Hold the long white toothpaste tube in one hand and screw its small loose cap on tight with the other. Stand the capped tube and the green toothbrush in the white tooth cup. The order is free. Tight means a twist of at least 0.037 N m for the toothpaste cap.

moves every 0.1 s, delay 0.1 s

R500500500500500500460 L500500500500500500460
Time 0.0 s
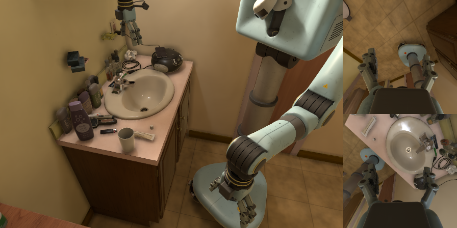C542 R450613502500600500437500578104e500540562 L539660329500600500438500578104e601611378

R501502498500501500460 L499500501500500501460
R501506493500503500460 L498500502501501501460
R502515485500507500460 L495501504502502502460
R503524475500511500460 L490503506503502504470
R504530468500513501470 L487504509503503507500
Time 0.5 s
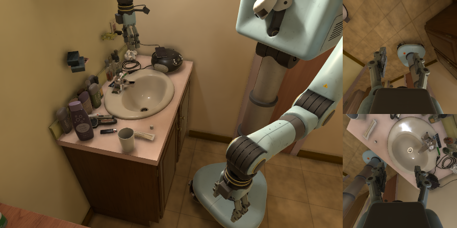C542 R451619496501600499445501584057e503570555 L537661331496600502440496580051e601611378

R505534464501515501500 L485504510504504508500
R506535463501516500500 L484504512505504508500
R506535463500516500500 L483504512505503509500
R505535464500516500500 L483503512505503509500
R505535464500516501500 L483502512505503509500
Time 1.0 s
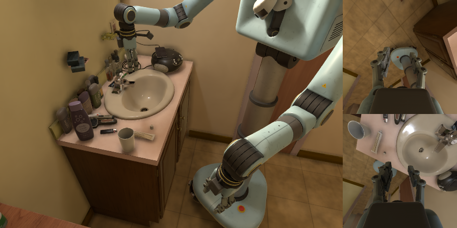C542 R453639477501600500471500596042e510601528 L528664337481598511447480582050e601611380

R506535464500516501500 L483501513505503509500
R506535464500515501500 L483501513505502509500
R505535464500515501500 L483500513505502510500
R505535465500516500500 L483499512505502510500
R505535465500516500500 L484498512505502509500
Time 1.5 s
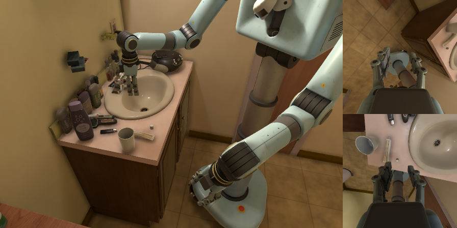C542 R456658458501600500501500600042e519612503 L518664344466592521455464582050e600612381

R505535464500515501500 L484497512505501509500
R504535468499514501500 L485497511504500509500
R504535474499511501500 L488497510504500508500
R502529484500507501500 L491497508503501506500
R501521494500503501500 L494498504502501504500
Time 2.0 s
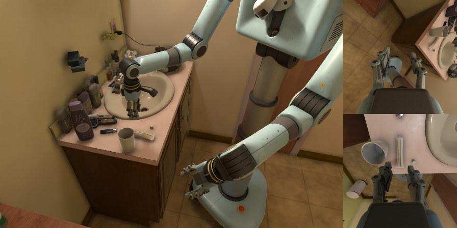C542 R458677443501600501523499597042e523613487 L510663349453584528462453580050e600612382

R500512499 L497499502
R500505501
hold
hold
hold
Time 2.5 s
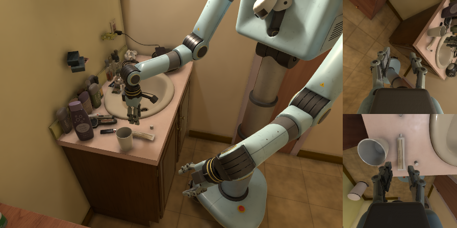C542 R458680443500600500523500597042e523613486 L510663350452583529463451579050e600612382

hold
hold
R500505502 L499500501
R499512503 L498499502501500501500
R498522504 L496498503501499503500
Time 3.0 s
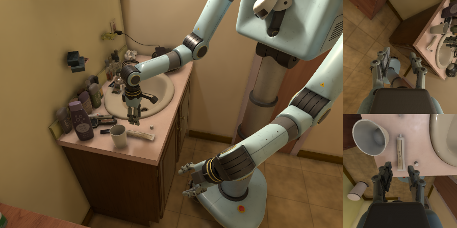C542 R458683443500600500524500597042e523613486 L509663350451582529464450579050e600612382

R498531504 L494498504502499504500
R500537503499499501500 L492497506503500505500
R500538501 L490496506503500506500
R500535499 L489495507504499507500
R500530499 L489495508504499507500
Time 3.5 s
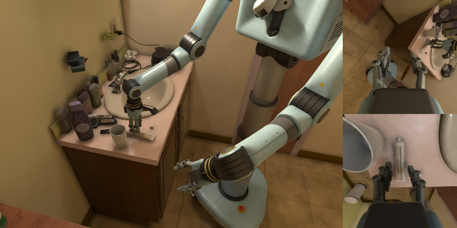C542 R457702445500600500523500597042e519610481 L504661353443575533468443576050e600612382

R500521499 L490495507504499507500
R500513499500500500489 L491495506503499507500
L492495504503499505500
L494496503502499504500
R501500500 L496497503501499503500
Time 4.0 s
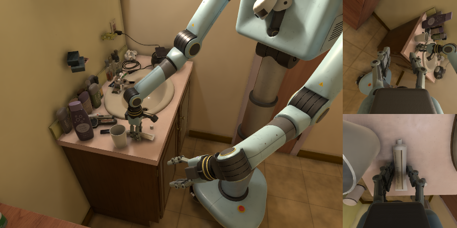C542 R457708445500600500523500597032e514606477 L499659356435567535473436572050e600612383

L498499502501499502500
L499499501501500501500
hold
hold
R500500501500500500504
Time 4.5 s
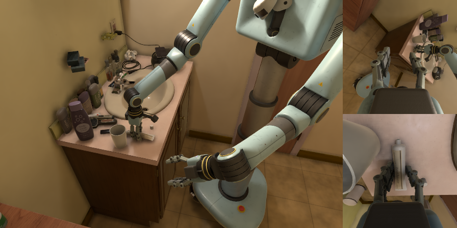C542 R457708445500600500523500597031e514606477 L499658356434566536474435571050e600612383

hold
R500499500
R500499500500500500495
hold
hold
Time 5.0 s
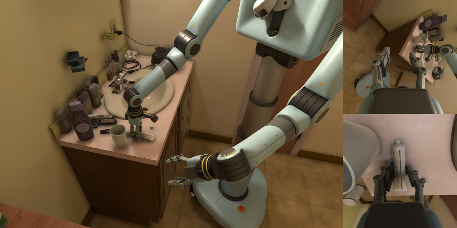C542 R457708445500600500523500597031e514606477 L499658356434566536474435571050e600612383

hold
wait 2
R501493500 L500499500
R501485500 L499499501500500501500
R501473501 L499498501
R500461501 L498498501501499501500
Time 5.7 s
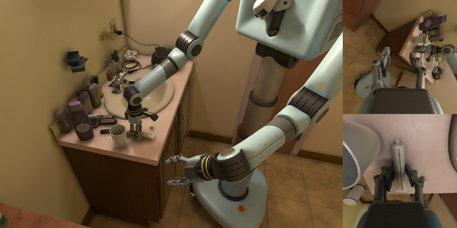C542 R457704445500600500523500597030e519610481 L498658356433565536474434571050e600612383

R500453501 L497497502502499502500
R500450501 L496497502502499503500
R501453500500499500500 L495497502502499504500
R501459496499498500500 L495496502502498504500
R502471487498494500500 L495495503502498504500
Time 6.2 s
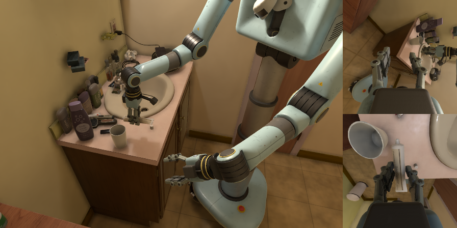C542 R457679444499600499522501598030e524613488 L496657357429560537476431568050e599612383

R503483479496489500500 L494495503502498504500
R504491473495485500500 L493495502503498505500
R503494470494484500500 L494495502503498505500
R503496469494483500500 L494495501503498504500
R504496469494483500500 L494495502503498504500
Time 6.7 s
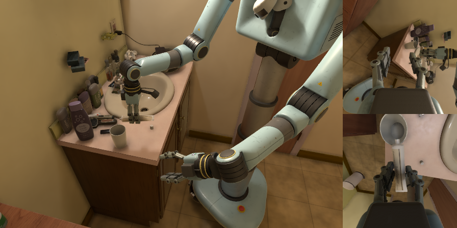C542 R459672431500600490498510599030e523612481 L492654358423553536480426564050e599612384

R505495469493484501500 L494495501502497505500
R506494469493484502500 L494495501502497505500
R506493469493483502500 L495495501503498504500
R506493469494483502500 L495495501503498504500
R506493470494484503500 L495495500503497504500
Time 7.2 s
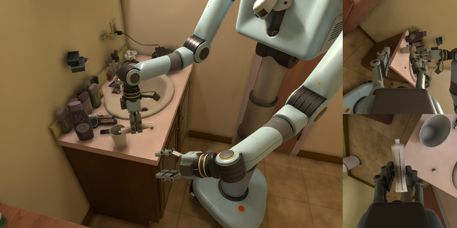C542 R462670414503598479467521592030e523610472 L489652359418544535483421559050e599612385

R507492470493484503500 L495495500503497504500
R508491470493484503500 L495495500503497504500
R507490469493484504500 L495495499503497504500
R508491469493484504500 L496495499503497504500
R508490470493484504500 L496496499502497503500
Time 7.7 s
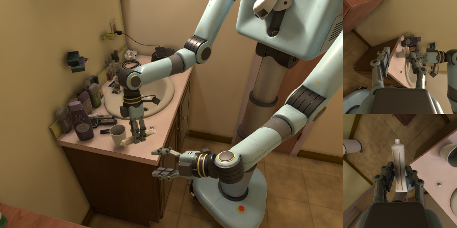C542 R466666397505595468439529574030e524606464 L486650358413536533486417554050e599612385

R509489471494484504500 L496496499502497503500
R510487471493485505500 L496496499503497503500
R511487471493485505500 L497496499503497503500
R510487471493485505500 L498497499502498502500
R510487471493485506500 L499498500501498502500
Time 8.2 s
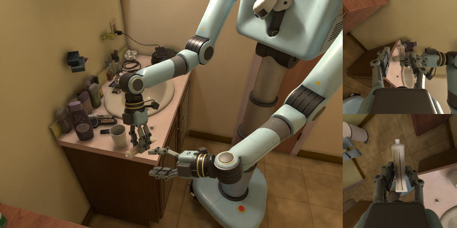C542 R471660381508591458418530549030e525603456 L484648358409530529488414549050e599612386

R510489473494485505500 L498498500
R508490479495489504500 L499498500501499501500
R505493487496493503500
R502497494498496501500
hold
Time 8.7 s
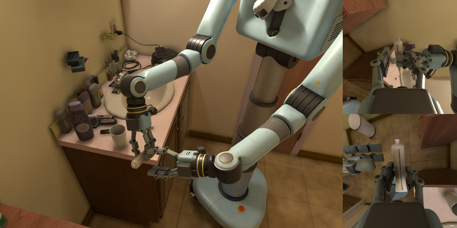C542 R475655369511587452408527528030e525599452 L483647357408528528488413548050e599612386

hold
hold
L496501499501499500496
L492502499502497500500
L486503499503497500500
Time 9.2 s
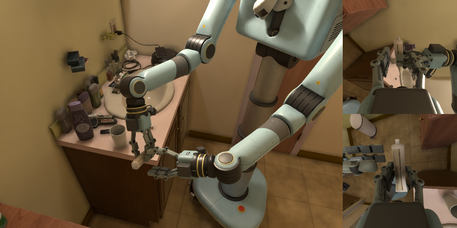C542 R475655369512587452408527528030e525599451 L482648357408527527488412547046e597612386

L483505501503497500500
L481505503502498500500
L483506505501499500500
L487504505
L491503504
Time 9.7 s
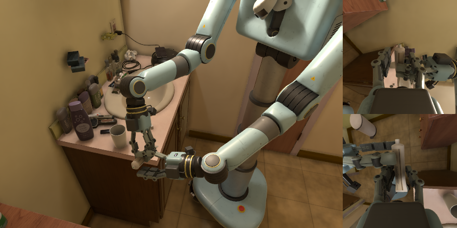C542 R474655369512587452408527528030e525599452 L473651358407526525487411543046e588606383

L495501502
L499500501
hold
hold
L501500501
L502501502500500500482
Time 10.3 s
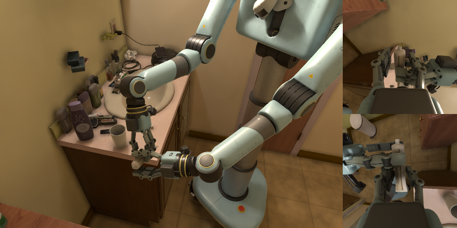C542 R474655369512587452408528528030e525599452 L471651359407526525486411543046e587605383

hold
hold
L501499501
R501499500500500500514 L501499501500500500495
hold
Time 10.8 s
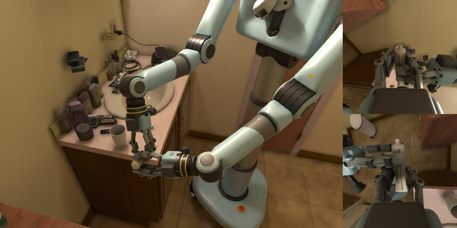C542 R474655369512587452408528528030e525599451 L472652360407526525486411543026e588606384

L500500500
hold
hold
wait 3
L501499501
hold
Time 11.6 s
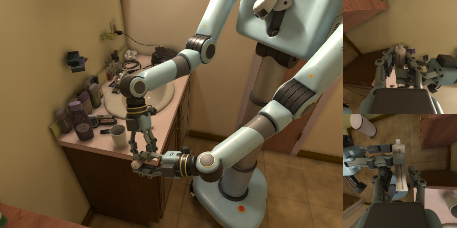C542 R475655369512587452408528528045e525599451 L471652360407526525486411543024e587606383

hold
hold
R500494504
R499488508
R498480513
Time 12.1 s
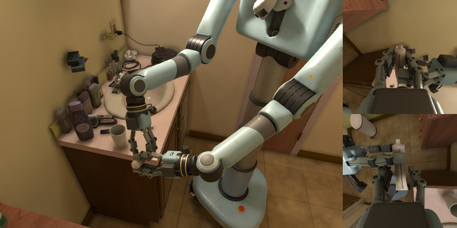C542 R474653371512587452408527528045e525600452 L472652360407526525486411543024e588606384

R497476518500501500500
R496483524502503500500
R495494529504504499500 L501499500499500500500
R495509536506506498500 L500499500494502502500
R494521541507508498500 L500499500488503504500
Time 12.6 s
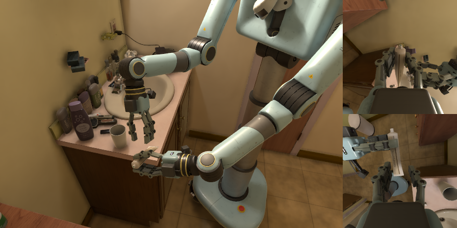C542 R472647384509589456410527535045e527606460 L472651360407526525488412547024e588606384

R495528543508509498500 L500499500481505505500
R496528544508509498500 L501499501476507507500
R497526545508509499500 L501499501474507508500
R498524546509509499500 L501500500474507507500
R499522546509509499500 L500500500474507507500
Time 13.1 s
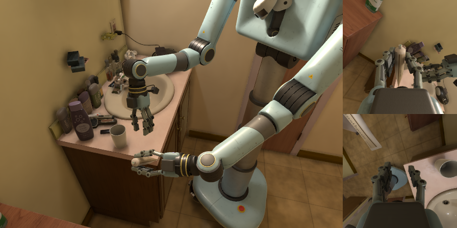C542 R470661409505595469418522553045e529613475 L472651360407526525504440580024e588606384

R500521547509509499500 L500499500474507507500
R501520548509509499500 L500499500474507507500
R502519548509509500500 L500499501474507508500
R503517549509508500500 L501500501474507508500
R504515549510508500500 L501500500474507507500
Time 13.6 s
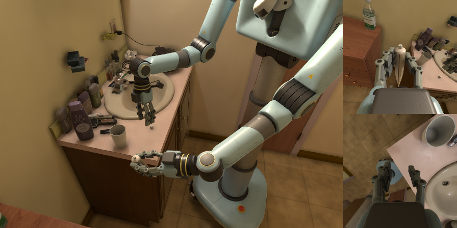C542 R470672435502599484429513569045e533617491 L472651360407526525522487597024e588606384

R505514548510508501500 L500499500474508507500
R506515546509507501500 L500499500475507507500
R505520538507506500500 L501499500479506506500
R503525528506505500492 L501500500484504505500
R502531516 L500500500491502503500
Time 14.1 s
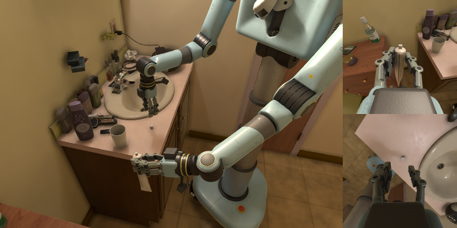C542 R472682457500600499438501578045e536618504 L472651360407526525532530590024e588606384

R501533505 L500500500
R501526500
R500516500
R500508500
hold
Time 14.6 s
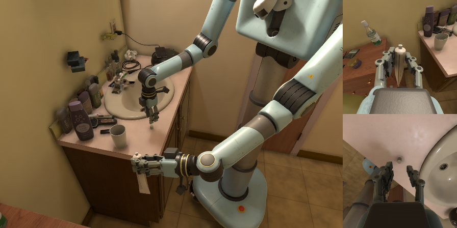C542 R472694459500600500438500579037e536619502 L472651360407526525532532589024e588606384

hold
R501499500
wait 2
R501504500501500500494
R501509500
R501516499
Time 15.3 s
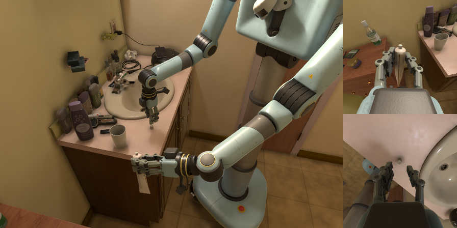C542 R473696459500600500438500579033e536619501 L472651360407526525532532589024e588606384

R500520499
R500520500
R500517500
R501514500
R501510500
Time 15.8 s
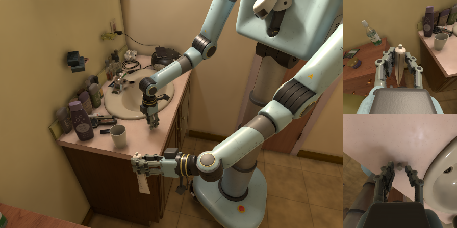C542 R473706459500600501438500579031e534618497 L472651360407526525532532589024e588606384

hold
R500501499
hold
R500499500500500500482
hold
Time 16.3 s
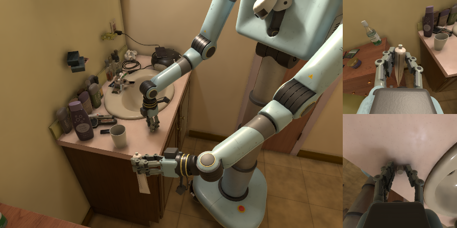C542 R473708458500600500438500579031e534618496 L472651360407526525532532589024e588606384

hold
hold
hold
hold
R500493500500500500497
R500485501500500500497
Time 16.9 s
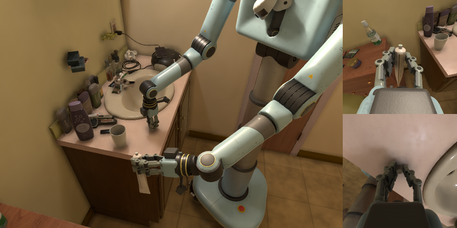C542 R473707458500600501438500579015e534618497 L472651360407526525532532589024e588606384

R500472501500500500497
R500462499
R499458493499499500500
R497460485498498500500
R495466474496497499500
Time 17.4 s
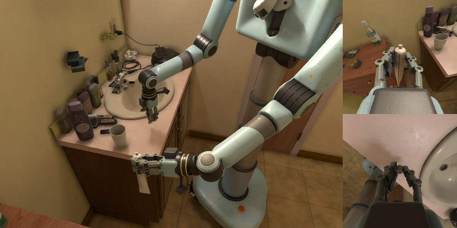C542 R472690456499600499437500578015e536619500 L472651360407526525532532589024e588606384

R493471464495495498500
R492475457494494498500
R492478453493494498500
R492478452493494498500
R493476453493493499500
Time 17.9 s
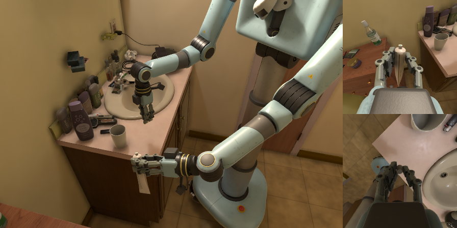C542 R468676434503599488430511571015e530616485 L472651360407526525532532589024e588606384

R495474454492492500500
R496472455492492500500
R497470455493492499500
R498470455493492499500
R499469457493492500500
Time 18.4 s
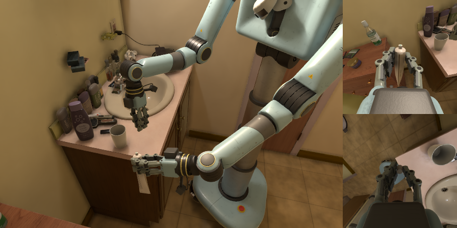C542 R466661409508597476421520558015e523608469 L472651360407526525532532589024e588606384

R501468458493492501500
R503466459494491501500
R504464461494491501500
R505463462494491501500
R505464463494491501500
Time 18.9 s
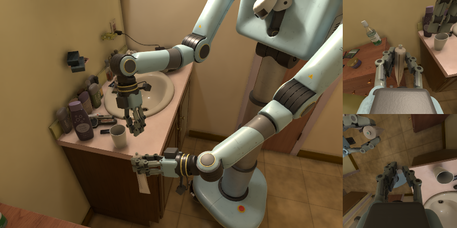C542 R467643386511594467413526542015e520599455 L472651360407526525532532589024e588606384

R505470466495492501500
R505477470495493501500
R505492477497495500500
R504506484498498500500
R503513491
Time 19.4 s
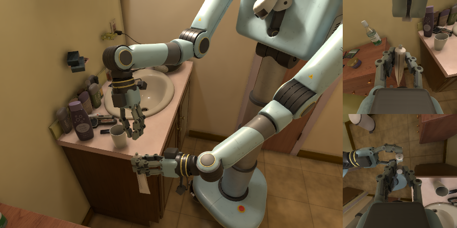C542 R469633370515591461408527528015e518590446 L472651360407526525532532589024e588606384

R503512494
R502507497
hold
hold
hold
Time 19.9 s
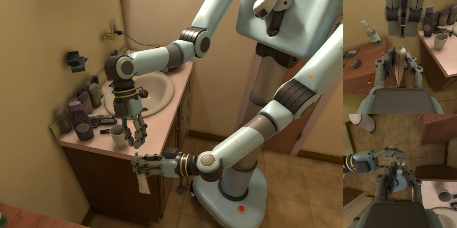C542 R470637368515591461408527528015e518590446 L472651360407526525532532589024e588606384

R499502500500499500500
R499504498
R499505498
R499505498
R499504498
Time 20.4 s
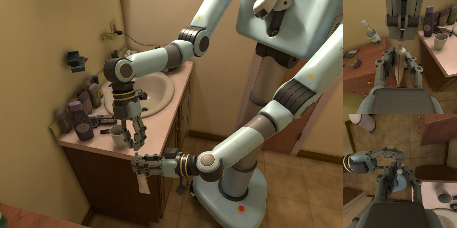C542 R469639367515591461408528528015e517589445 L472651360407526525532532589024e588606384

R501504498
R501503498
R501503499
R501503499
R501503499
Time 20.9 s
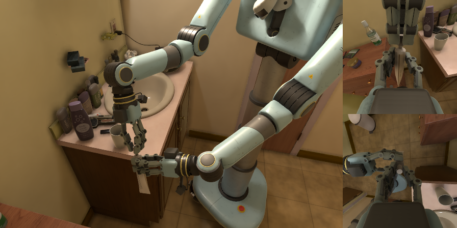C542 R470642366515591461408528528015e517588445 L472651360407526525532532589024e588606384

R501502499
R501502499500502499500
R501501499502512495500
R500500500504523490500
R501500500505535485500
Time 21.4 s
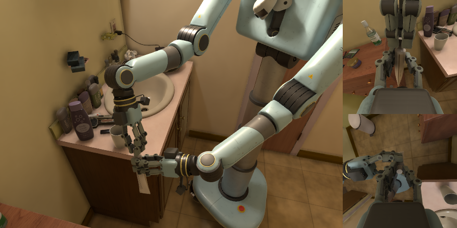C542 R470643365515591461417533544015e516587444 L472651360407526525532532589024e588606384

R501500501507544481500
R501500501508548479500
R500500500508549479500
R500500500508550479500
R500499500507550479500
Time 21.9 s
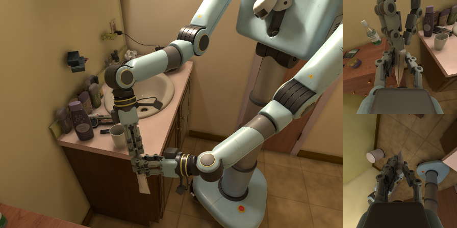C542 R470643365515591461497540592015e517588444 L472651360407526525532532589024e588606384

R500500501507549479500
R500500501508549479500
R500500500508549479500
R500500500508549479500
R500500500507549479500
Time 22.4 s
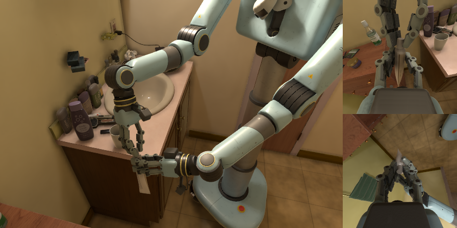C542 R470643365515591461583510556015e517588444 L471652360407526525532532589024e588606384

R500500501507548480500
R500500501506540483500
R500500500505530487500
R500500500503517493500
hold
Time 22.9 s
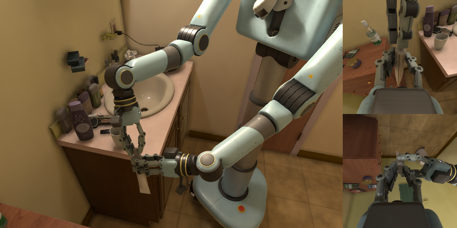C542 R470643365515591461598482496015e517588444 L471652360407526525532532589024e588606384

hold
R501500501500500500510
hold
hold
hold
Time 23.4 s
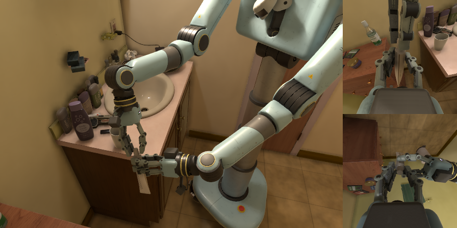C542 R470643365515591461598481494025e517588444 L472651360407526525532532589024e588606384

R500499500500498501500
R500499500498488505500
R500499500496477510500
R501499500494464516500
R501499500493455520500
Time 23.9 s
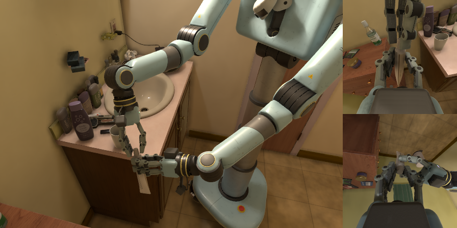C542 R470643365515591460596496527025e517588444 L472651360407526525532532589024e588606384

R501500500492451521500
R500500501492450521500
R500499501492450522500
R500499500492450522500
R501500500492451522500
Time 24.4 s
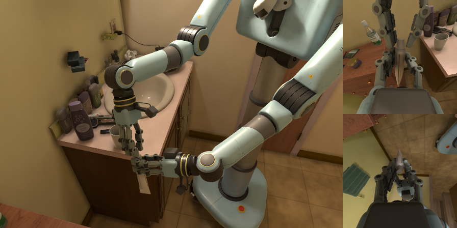C542 R470643365515591460530534589025e517588444 L472651360407526525532532589024e588606384

R501499500492451522500
R501499501493450522500
R500499501493450521500
R500500500492450521500
R500500500492450522500
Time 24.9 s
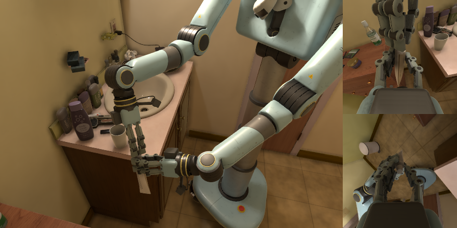C542 R470643365515591461443540571025e517588444 L472651360407526525532532589024e588606384

R501500501492450522500
R501499500492450521500
R500499500492451521500
R500499500492452521500 L500499500500500500492
R501500501494460518500
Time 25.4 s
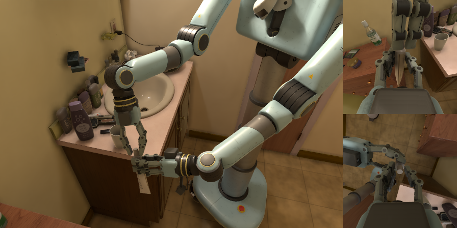C542 R470643365515591461403507478025e516588444 L472651360407526525532532589023e588606384

R501499501495470514500
R500499500497483507500 L501500500500500500504
R500500500
hold
R501500501500500500487
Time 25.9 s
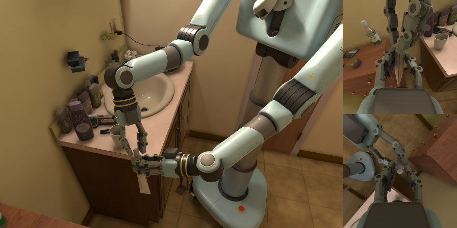C542 R470643365516591461413494451025e516588444 L472652360407526525532532589021e588606384

hold
hold
L500499500
hold
R501499500500500500495
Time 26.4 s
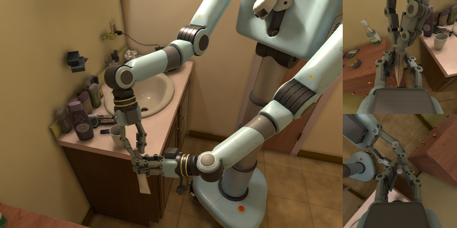C542 R470643365515591460413494451015e516588444 L472651360407526525533532589021e588606384

hold
hold
R501500500502510496500
R501500500504522491500
R501500501505534485500
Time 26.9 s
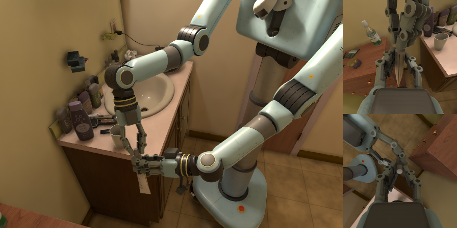C542 R470643365515591461406501466014e517588444 L472651360407526525532532589021e588606384

R501500501506543481500
R500500501507546480500
R500499500508547480500
R500499500508547479500
R501500500507547479500
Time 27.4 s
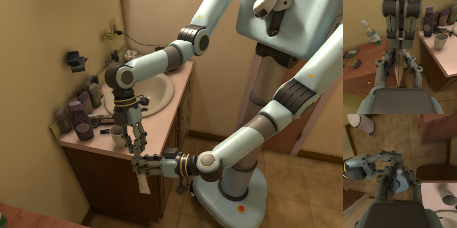C542 R470643365515591461420534548014e516587444 L472651360407526525532532589021e588606384

R501500500507548480500
R500500500508548480500
R500500500508547479500
R500500500507545480500
R500500501505535486500
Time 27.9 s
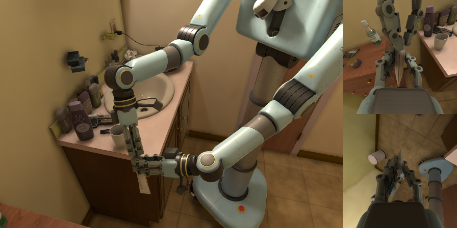C542 R470643365516591461502539592014e516587444 L471652360407526525532532589021e588606384

R501499501503523491500
R501499500502517493500
R500500500502515493500
R500500500503515493500
R500500501503518493500
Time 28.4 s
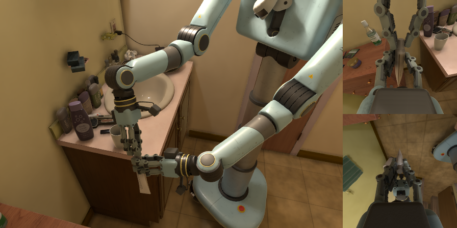C542 R470643365515591461540531586014e516587444 L472652360407526525532532589021e588606384

R500499501504529488500
R501500500506539483500
R500500500506535485500
R500500500504527489500
R500500501503522491500
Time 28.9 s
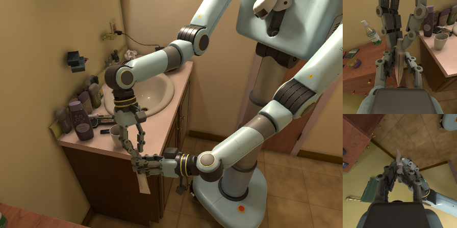C542 R470643365515591461583510555014e517587444 L471652360407526525533532589021e588606384

R500500501503521491500
R500500501504522491500
R500500500504521491500
R500500500502515493500
R500500501501510496500
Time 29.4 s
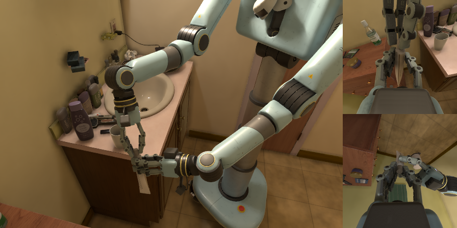C542 R470643365515591460598491517014e516587444 L471652360407526525533532589021e587606384

R501500501500496502500
R501499500 L501499500
hold
R500500500500500500500
hold
R500499501500503499500
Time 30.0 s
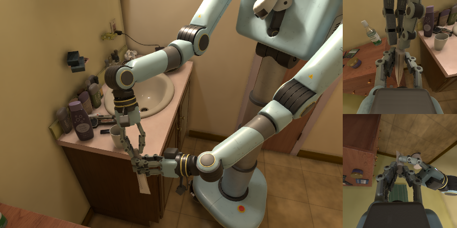C542 R470643365515591461598492520014e516587444 L472652360407526525532532589021e588606384

R500499501501510496500
R501500500502514494500
R500500500502513495500
R500499500502509496500 L501499500500500500527
hold
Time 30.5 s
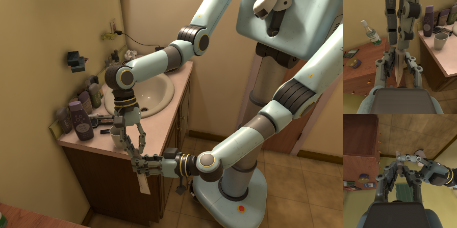C542 R470643365515591460599485504014e517588444 L471652360407526525533532589021e587606384

hold
R500500501
hold
hold
hold
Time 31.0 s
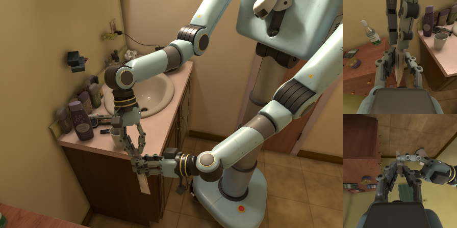C542 R470643365515591461599483500014e516587444 L472651360407527525533532589032e588606384

hold
hold
hold
R498498501
R493495502
R487492505
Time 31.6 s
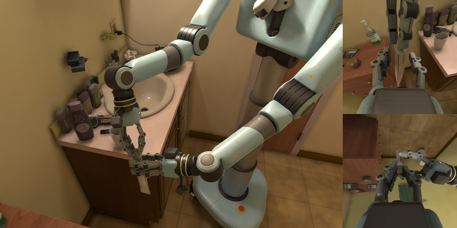C542 R469643365515591461599483500014e515586444 L472651360407526525533532589048e588606384

R479488509501499501500
R475488515503498501500
R478493523505496502500
R482499530508494504500
R486503536511492505500
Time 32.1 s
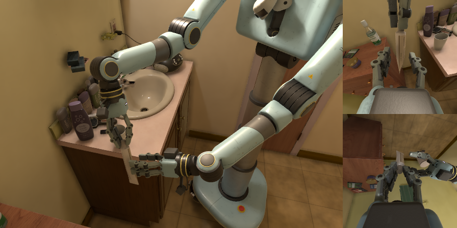C542 R458639373515593467599486504014e508582446 L472652360407527525533532589048e588606384

R486504541512490505500
R486504543513490505500
R486503544512491505500
R486502545512491505500
R486502546512491505500
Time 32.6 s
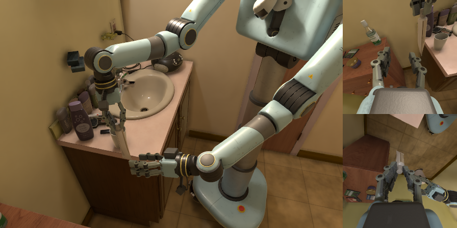C542 R450641396509599490598493519014e506586452 L472652360407526525533532589048e588606384

R485501548511492505500
R485501547510493504500
R486500544510493503500
R488499536509494503500
R492500525506496503500 L500500500
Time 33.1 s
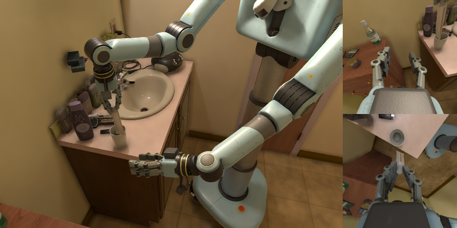C542 R442641420501600509595496532014e505592461 L472651360407526525533532589048e588606384

R496499514503498502500
R499499506502499500500
hold
hold
R501500499
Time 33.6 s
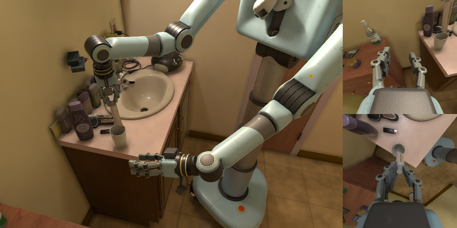C542 R440641425499599514594496535014e505592462 L471652360407527525533532589048e587606383

hold
R500500500500498500500
R499500501500496500500
R498500501499493499500
R497500501499489499500
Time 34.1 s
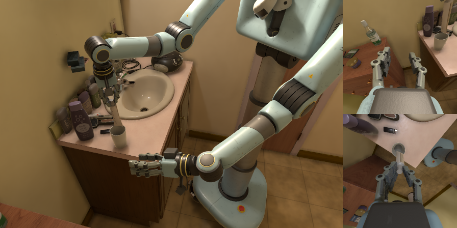C542 R439641425499599514592496539014e504592463 L471652360407527525533532589048e587606384

R497500501500490499500
R498500501500493499500
hold
R500499500500499500500
hold
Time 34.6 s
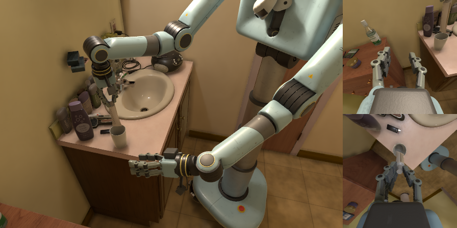C542 R438642425499599513586494551014e504592463 L471652360407527525533532589048e587606384

hold
R500500500 L501500500
R500505501e500506500 L501505500e500506501
R501512501e500514500 L500513501e500514501
R501520500e501521500 L500520501e500520500
R500524500e501522500 L500524500e499520499
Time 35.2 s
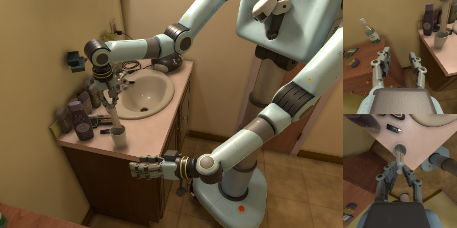C542 R438647425499599513586494551014e504597463 L472657360407527525533532589048e587611384

R500525500e500522500 L500526499e498519498
R500523500e500522500 L500524500e499520499
R501521500e500522500 L500521500e500522500
R501520500e500522500 L501520500e501522501
R501519500e500521500 L501520500e501522501
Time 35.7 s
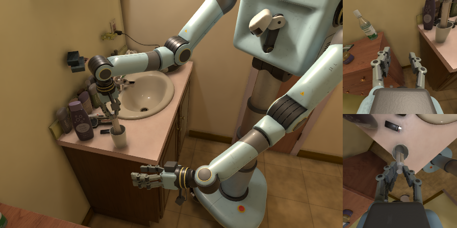C542 R438660425499599513586494551014e504609463 L471670360407526525533532589048e587622383

R500520500e500521500 L501520500e500521501
R500519501e500521500 L500519500e500521501
R500515501e500521500 L500515500e502523503
R501507500e500515500 L500508501e503518504
hold
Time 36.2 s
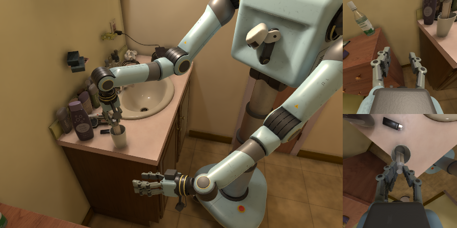C542 R438669426499599513586494551014e504620463 L471679360407527525533532589048e588634384

R500498500
L501500500
hold
hold
hold
R501501500
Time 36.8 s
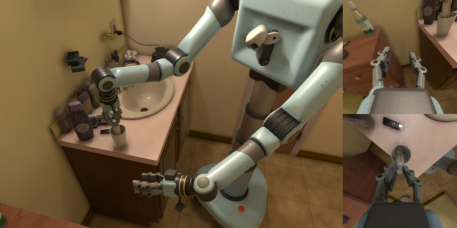C542 R438669425499599513586494551014e504619463 L471679360407526525533532589048e588634384

R501503500
R501503500
R500503500
R500503500
R500503500
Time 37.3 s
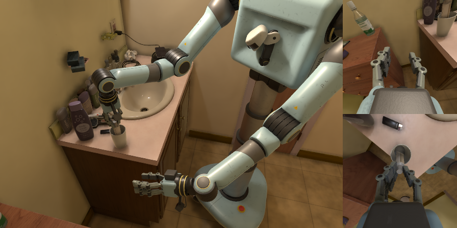C542 R438671425499599513586494551014e504620463 L471679360407526525533532589048e588634384

R501503500
R501503500
R500502500
R500499501
hold
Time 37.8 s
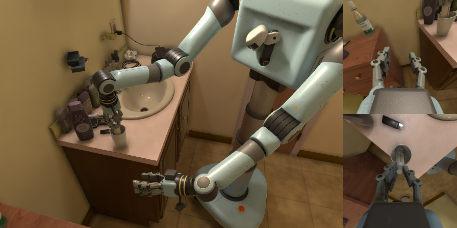C542 R438672425499599513586494551014e504620463 L472679360407526525533532589048e588634384

hold
R501499500
hold
hold
R500500500500500500540
R500500500500500500540
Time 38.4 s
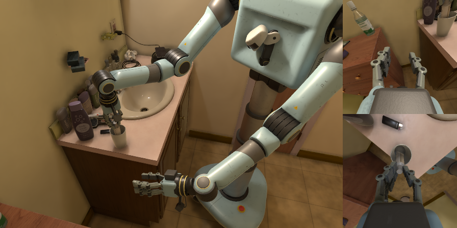C542 R438672425499599513586494551015e504620463 L471679360407526525533532589048e588634384

R501499501500500500540
R501499501500500500535
hold
R500500500
hold
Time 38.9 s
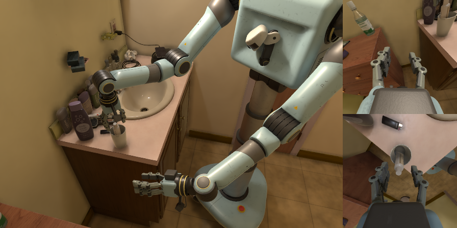C542 R438672425499599513586494551057e504620463 L471679360407526525533532589048e588634384

hold
R501493500
R501486500
R500478501
R499473504499501500467
R495477515496504500500
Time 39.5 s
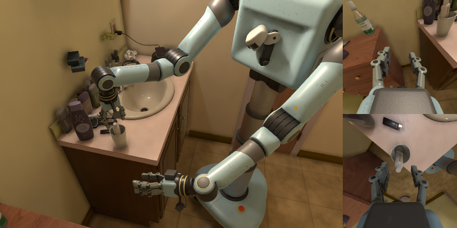C542 R438665426499599513586495551057e503619463 L471679360407526525533532589048e588634384

R491485528493506500500
R490491540491508501500
R491494547490509501500
R493496550492509501500
R496497550494508501500
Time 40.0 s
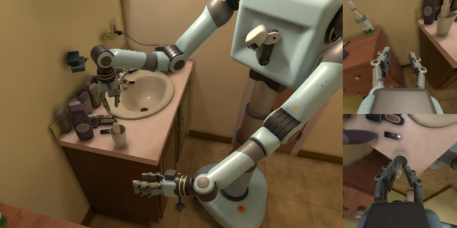C542 R433657444498600498592503539024e499625487 L471679360407526525533532589048e588634384

R500500550496508500500
R503503551497507499500
R505505551497506498500
R507507551498506497500
R508510550499506495500
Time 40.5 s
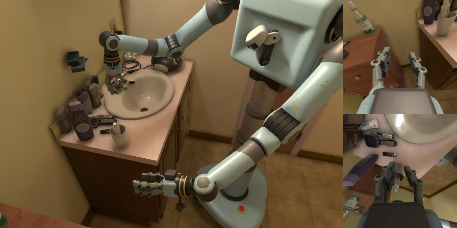C542 R434658471498600492596505526024e500623520 L471679360407526525533532589048e588633384

R509512549499506494500
R509513549498506494500
R509514549497506494500
R507514549497507493500
R504513548496507494500
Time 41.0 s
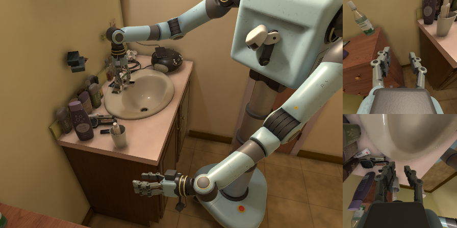C542 R439665498507599488599495515024e504610546 L472679360407526525533532589048e588633384

R500512548495508495500
R497511548494508497500
R493509548494509500500
R489506548494509502500
R486503548495508504500
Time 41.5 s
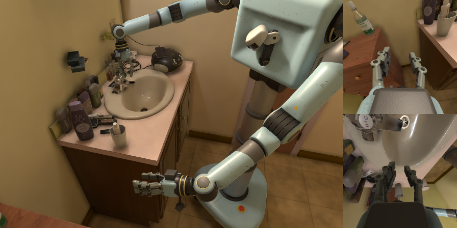C542 R436671524509597476600490500024e506595558 L471679360407526525533532589048e588634384

R485501548496508506500
R484499548498508508500
R483497548499508509500
R483495548499508510500
R484494547500507510500
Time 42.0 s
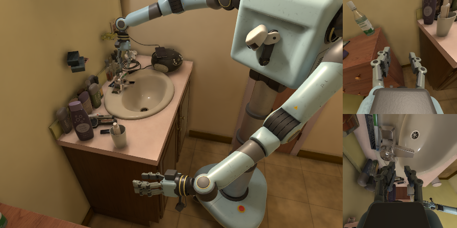C542 R427670551492595470599504485024e506587562 L472679360407526525533532589048e588634384

R486493544502506510500
R488492540503505510500
R492493529502504507500
R495496518502503504500
R497499508
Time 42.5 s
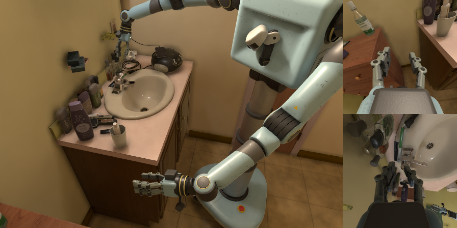C542 R420666571474593473595520476024e506585563 L472679360407526525533532589048e588634384

hold
hold
hold
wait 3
R500499499
hold
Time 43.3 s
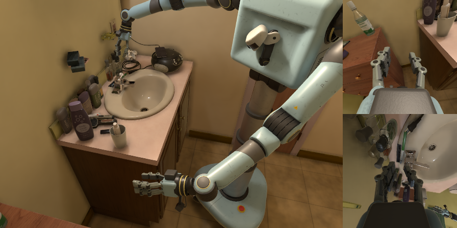C542 R420666572473593474595521475024e506585563 L471679360407527525533532589048e588634384

hold
hold
R501501500 L500501500
R501506500e501505501 L500506500e500507500
R501513500e500512501 L501513500e501515501
R500520500e500520500 L501520500e500520500
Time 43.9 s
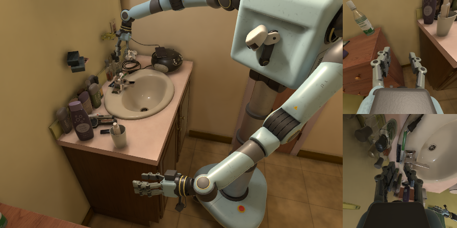C542 R420668572473593474595521475024e506588563 L472681360407527525533532589048e588636384

R500525500e500526498 L500525500e498519498
R500525500e500526498 L500525500e498520498
R500522500e500523499 L500522499e499520499
R500520500e500520500 L500520499e500521500
R500520500e500519501 L501520500e501522501
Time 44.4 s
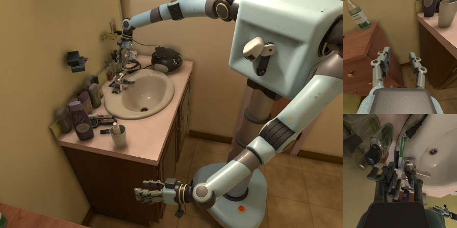C542 R420681572473593474595521475024e506601562 L472694360407527525533532589048e587647383

R500519500e500518501 L500519500e501522501
R500519500e500519500 L500520500e500522501
R500520500e500519500 L500520500e500522501
R501520500e500519500 L501520500e501523501
R501519501e500517501 L501519500e501522501
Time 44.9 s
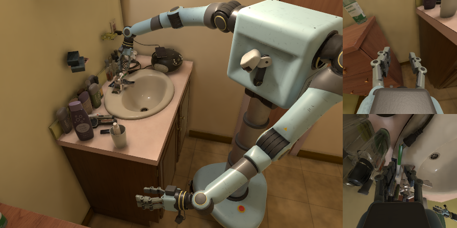C542 R420692572473593474595521475024e505611562 L472705360407527525533532589048e587660383

R500517501e499514501 L500517500e501522502
R500512500e499507503 L500512500e503523503
Le502514503
hold
hold
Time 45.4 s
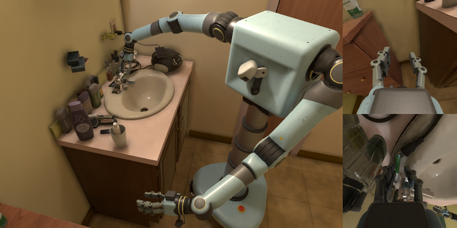C542 R420698572473593474595521475024e505615563 L471712360407526525533532589048e588668384

hold
hold
R498502500500500501494
R496505500
R496507500
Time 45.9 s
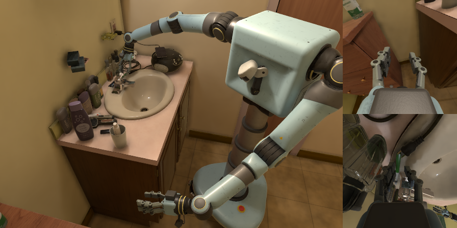C542 R419699572472593474594522475018e505618562 L472712360407526525533532589048e588668384

R497507499
R499504499
R501501500500500500500
hold
hold
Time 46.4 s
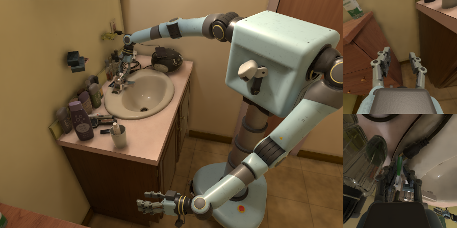C542 R418701572472593474595521475018e504622560 L472712360407526525533532589048e588668384

R500500500
R499501500
R499502499
R500503499
R500499500
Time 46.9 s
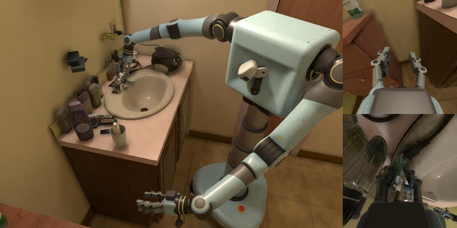C542 R418702572472593474594521475018e504623559 L472712360407526525533532589048e588668384

R501499500
hold
hold
R500500500
hold
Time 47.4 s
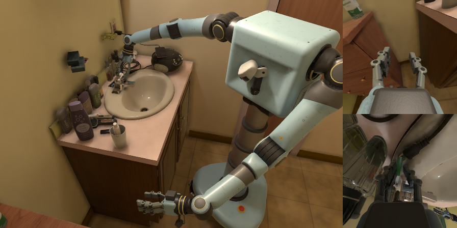C542 R418702572472593474594521475018e504623559 L472712360407526525533532589048e588668384

hold
hold
R501500500500500500492
R501501500
hold
R500501500500500500497
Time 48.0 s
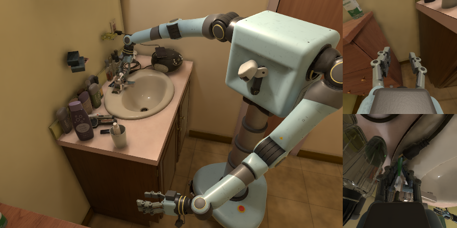C542 R418702572472593474595521475011e504623559 L472712360407526525533532589048e588668384

hold
hold
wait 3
R500502500
hold
hold
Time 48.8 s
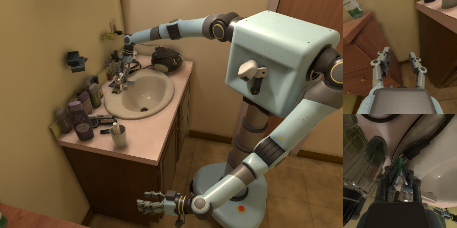C542 R418702573472593474595521475011e503623559 L472712360407526525533532589048e588668384

R501499500
R501495500
R501492501
R501491500
R501494500
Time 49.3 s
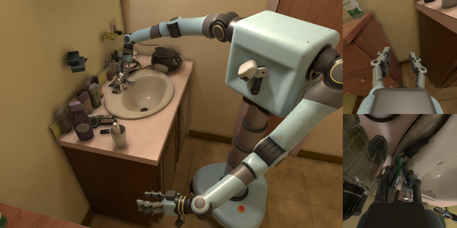C542 R418700572472593474595521475011e504620561 L472712360407526525533532589048e588668384

hold
hold
hold
R501498499 L500498500
R501493499e500494500 L500492500e500493500
R500486500e500489499 L500485500e500484500
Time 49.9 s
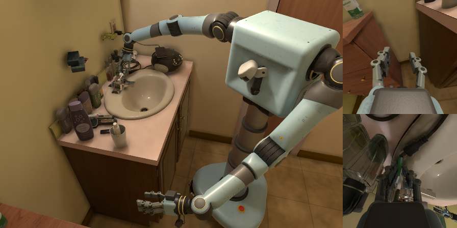C542 R418699572473593474595521475011e504617562 L471711360407526525533532589048e588667384

R500479500e500482500 L500479500e500479500
R501474500e501475502 L501475500e501480501
R501474500e501475502 L501475500e501479501
R501476500e501478501 L501477500e500478500
R500479500e501481500 L500478500e500478500
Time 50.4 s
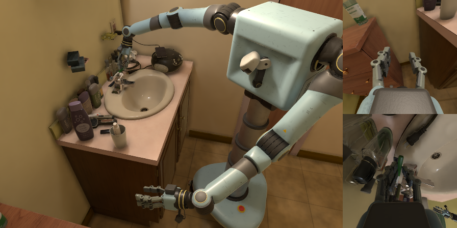C542 R418686572473593474595521475011e505605562 L472699360407526525533532589048e588656385

R500480500e500482500 L500479500e500479500
R501480499e501482500 L500480500e500479499
R501480500e500482499 L500481500e499478499
R501480500e500482499 L501481500e499478499
R501479500e500481500 L501479500e500478500
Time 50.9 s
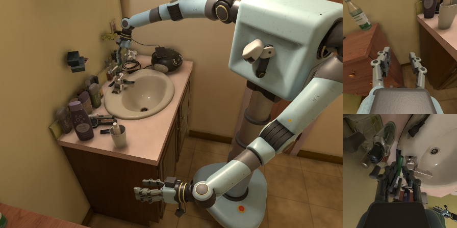C542 R418675572473593474595521475011e505595562 L471688360407526525533532589048e588644384

R500478500e500480500 L501478500e500478500
R500481500e500484498 L500482500e499477498
R501488500e499491496 L500489500e497479497
hold
hold
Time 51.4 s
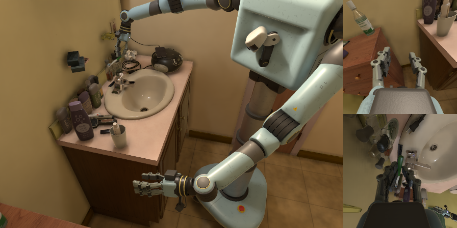C542 R418667572472593474595521475011e505588561 L471679360407526525533532589048e588634384

hold
hold
hold
R501500493500499499500
R502501485
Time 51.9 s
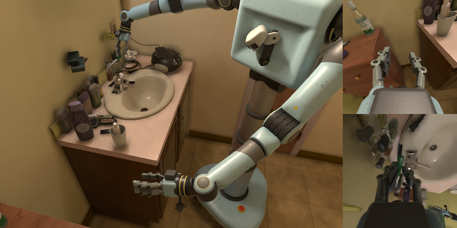C542 R418667572473593474595521475011e505588561 L471679360407527525533532589048e588634384

R505503472499498497500
R508505461498496496500
R513507455499496495500
R518509453499496494500
R524511454499497493500
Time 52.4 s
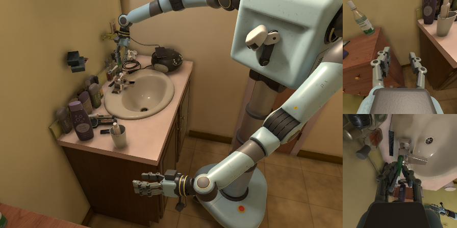C542 R423670553481594472597514481011e507585564 L471679360407527525533532589048e587634384

R526512456499497494500
R530513458500498494500
R532513460500498494500
R526509470500499496500
R512504487
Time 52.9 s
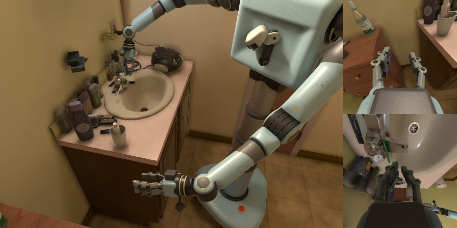C542 R438678530493595471599503485008e508582565 L471679360407526525533532589048e588634384

R503500498
hold
hold
hold
hold
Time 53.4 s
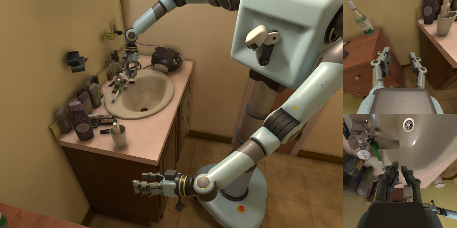C542 R440679529494596471599502484008e508581566 L471679360407526525533532589048e588634384

hold
hold
hold
hold
hold
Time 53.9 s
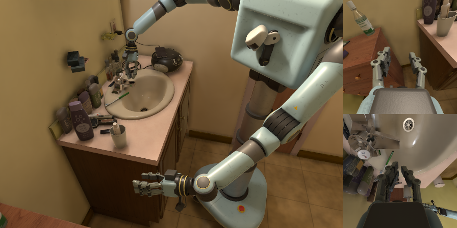C542 R440679529494595471599502484008e508581566 L471679360407526525533532589048e588634384

hold
hold
hold
hold
hold
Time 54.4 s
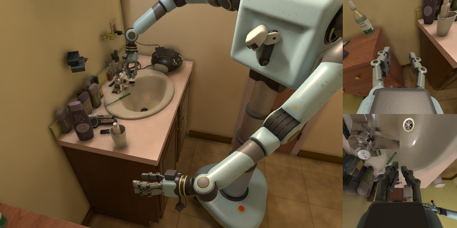C542 R440679529494595471599502484008e508581566 L471679360407526525533532589048e588634384

hold
R497501496501502500517
R492503490503505500500
R485505483505509501500
R481508478507513501500
R480508477508515500500
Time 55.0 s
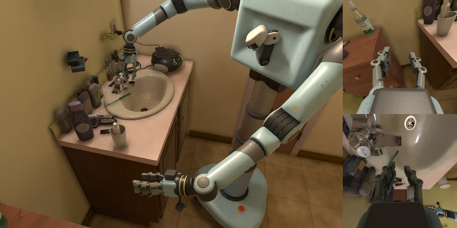C542 R436680524491597477597503475025e510598561 L471679360407527525533532589048e588634384

R480507479508515500500
R481506481508516501500
R483506482508516501500
R484506483508516500500
R484505483508516500500
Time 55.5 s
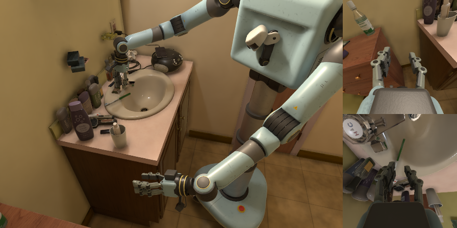C542 R426685513487599494586508449025e506617541 L471679360407527525533532589048e588634384

R483505482508516501500
R483506482508515501500
R484510485507512500500
R486514488505508500500
R491515493503504501500
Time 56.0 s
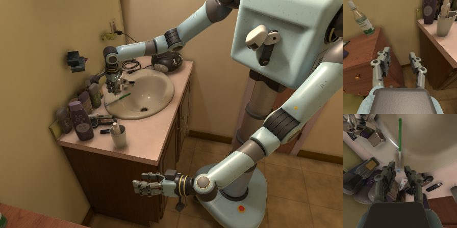C542 R417689505489599510570515430025e499622517 L471679360407527525533532589048e588634384

R496513499
R499508502
hold
hold
hold
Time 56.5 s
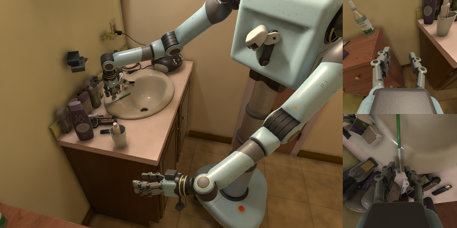C542 R415694504488598512568517429025e498623514 L471679360407527525533532589048e588634384

hold
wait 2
R501500501
hold
hold
R500499500
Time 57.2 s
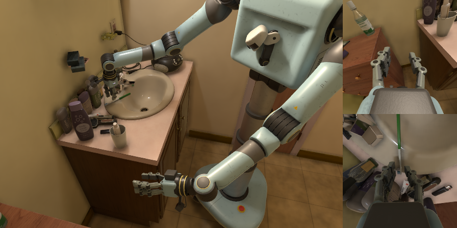C542 R415694504488598512568517429025e498623514 L471679360407527525533532589048e588634384

hold
R500501500500500500493
R501505501
R501509501500499500500
R500512502
R499512502
R499510502
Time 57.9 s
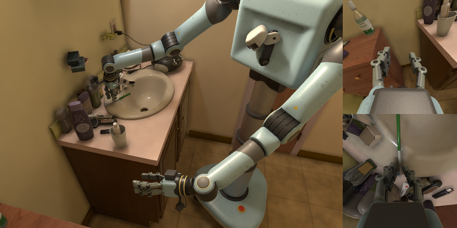C542 R415699505488598512569517429018e497622512 L471679360407527525533532589048e588634384

R500507500
hold
R500500500
hold
hold
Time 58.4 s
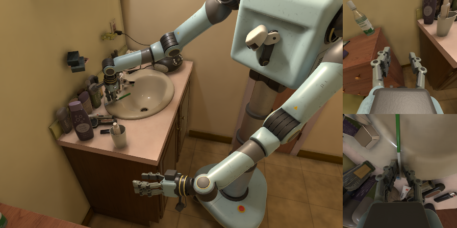C542 R415701505488598512568517429018e497622511 L471679360407526525533532589048e588634384

R501500500
R501501500
R500503500
R499503501
R500503501
R500503501
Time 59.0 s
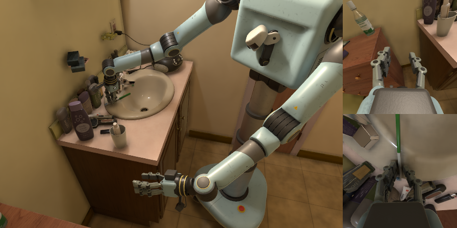C542 R415703505488598512568517429018e496622510 L471679360407527525533532589048e588634384

R500502500
R500502500
R500503500
R499503501
R500499500
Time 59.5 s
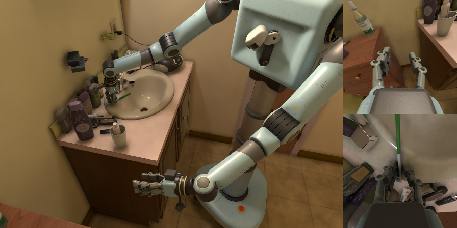C542 R415704505488598512568517429017e496622509 L471679360407526525533532589048e588634384

hold
hold
hold
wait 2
R500500500
R500500501500500499489
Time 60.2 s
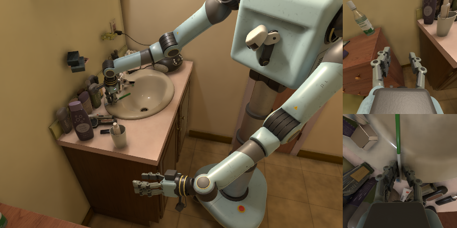C542 R414704505488598512568517429018e496622509 L471679360407527525533532589048e588634384

R500501500
R500501500
hold
hold
hold
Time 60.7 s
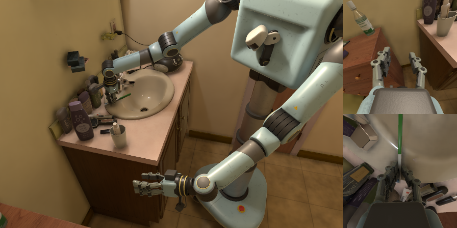C542 R414704505489599512569517429007e495621508 L472679360407526525533532589048e588634384

R500501500
hold
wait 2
R502496500
R503489499
R503479498500500501500
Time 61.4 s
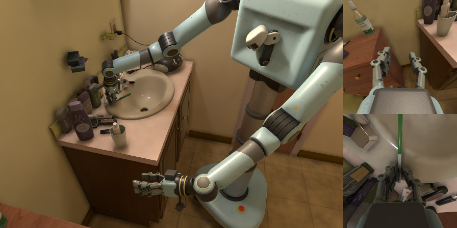C542 R415703505489599512569517429006e496622510 L471679360407527525533532589048e588634384

R503474497499499501500
R503481495496498502500
R502490494492497504500
R502496491488496506500
R502496488486495507500
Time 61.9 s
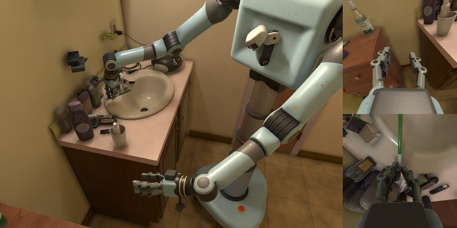C542 R416694502483598504570515431006e502624521 L471679360407526525533532589048e587634384

R502493485485494506500
R502490484484494506500
R501488483484494506500
R501486483484494506500
R501483482484494505500
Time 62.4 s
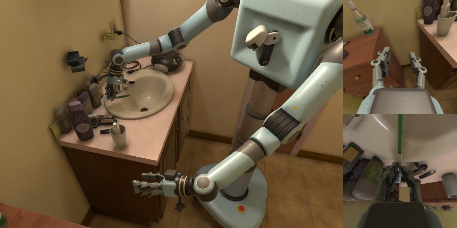C542 R417689494473593475576505436006e507623533 L471679360407526525533532589048e587634384

R501481481483494505500
R500479480483495506500
R500478480484495506500
R501477479484495506500
R501476479483496506500
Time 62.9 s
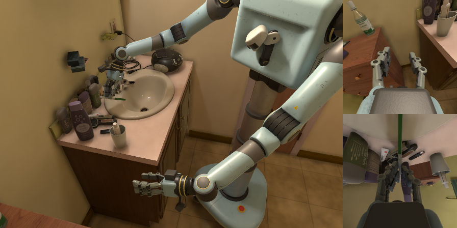C542 R417679483468578446582495444006e509619541 L471679360407526525533532589048e588634384

R501477479483496506500
R502477478484496507500
R504477478484496507500
R505477478484496507500
R506477477484497507500
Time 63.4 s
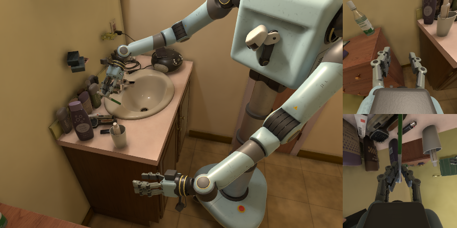C542 R418666471465554423587490452006e511619543 L471679360407526525533532589048e588634384

R508479476484497507500
R511480476484497508500
R513480475484498508500
R515481474484499508500
R517482475484499508500
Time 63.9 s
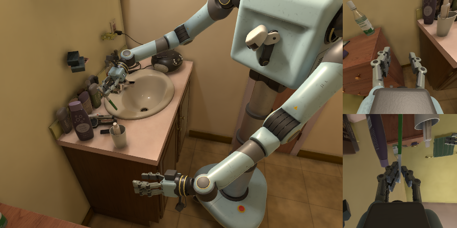C542 R423655458463524410591489459006e516625541 L471679360407526525533532589048e588634384

R519483475484499508500
R520484475484499508500
R519489476487500507500
R515496478491500505500
R509503482495500502500
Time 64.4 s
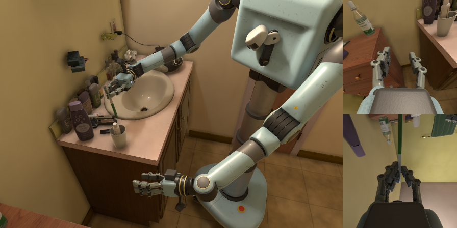C542 R433649445462495408592491462006e523634533 L471679360407526525533532589048e588634384

R503506488
R501505494
hold
hold
hold
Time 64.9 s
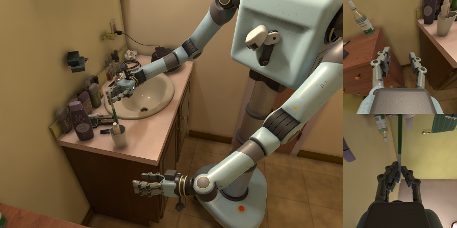C542 R434651440462492408592491463006e524636529 L471679360407526525533532589048e588634384

R499505500
R497511500
R496518500
R496524500
R499529500499500500500
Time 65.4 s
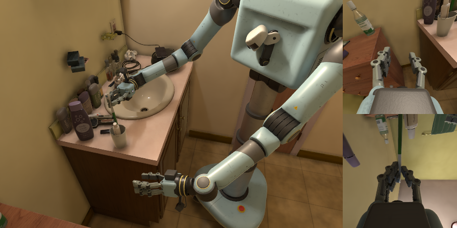C542 R433659440462492408592491463006e523637524 L471679360407527525533532589048e588634384

R500531499
R500532499
R500530499
R500525499
R500520499
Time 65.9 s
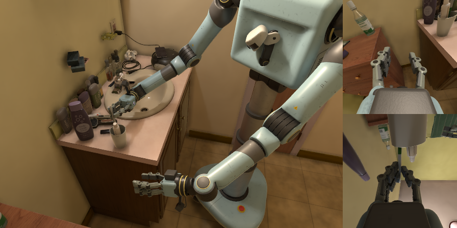C542 R433675440462490408592491463006e519639512 L471679360407527525533532589048e588634384

R500515500501499500500
R500511500
R500506500
hold
hold
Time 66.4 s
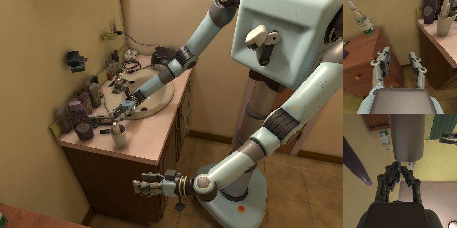C542 R433680440463491408593491463006e516638508 L471679360407526525533532589048e588634384

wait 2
R501500500
R501502500
R500503500
R500502500
R500502500
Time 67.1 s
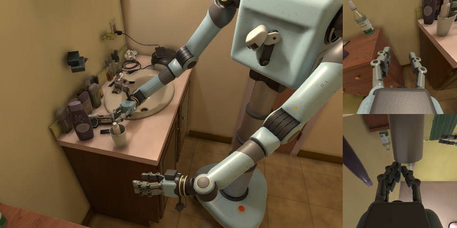C542 R433681440463491408593491463006e516638507 L471679360407526525533532589048e588634384

R500500500
hold
hold
hold
hold
hold
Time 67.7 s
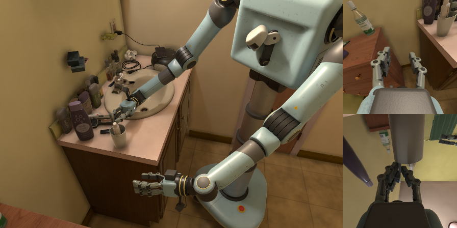C542 R433681440463491408593491463006e516638507 L472679360407526525533532589048e588634384

R500500501500500500519
hold
R500499500
hold
R501499500
hold
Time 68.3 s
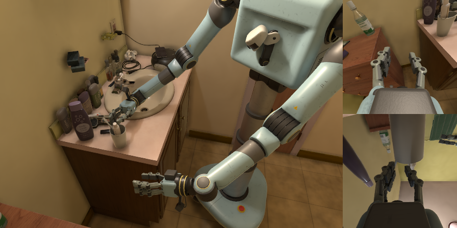C542 R433681440463491408593491463026e516638507 L471679360407526525533532589048e588634384

hold
R502499506
R505499513
R510498522
R513496529500500500524
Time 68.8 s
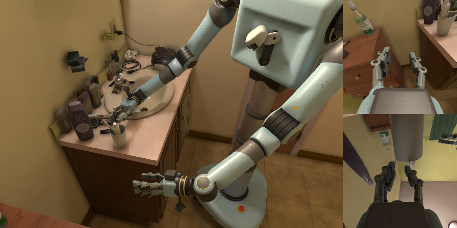C542 R434681444463491408593491463026e519638513 L471679360407526525533532589048e588634384

R514493535
R515491535
R512492527
R507495516
R503497507
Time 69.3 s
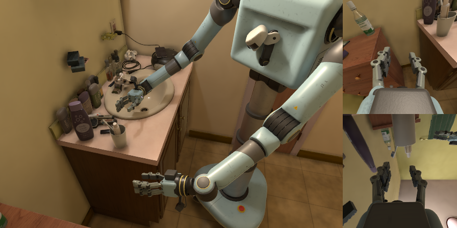C542 R441677460463492408593491463050e526637529 L472679360407526525533532589048e588634384

hold
hold
hold
hold
hold
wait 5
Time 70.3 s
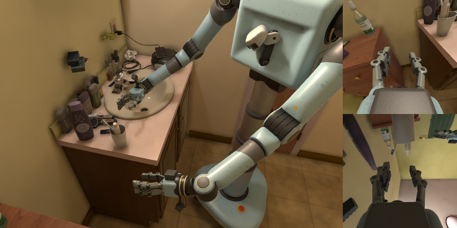C542 R441677461463491408593491464050e526637529 L471679360407526525533532589048e588634384

hold
hold
hold
hold
hold
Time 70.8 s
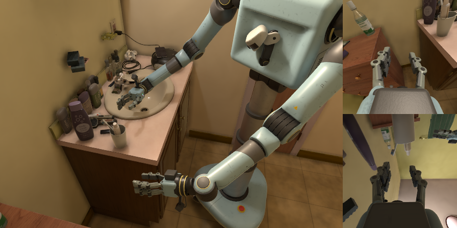C542 R441677461463491408593491464050e526637529 L471679360407526525533532589048e588634384

done
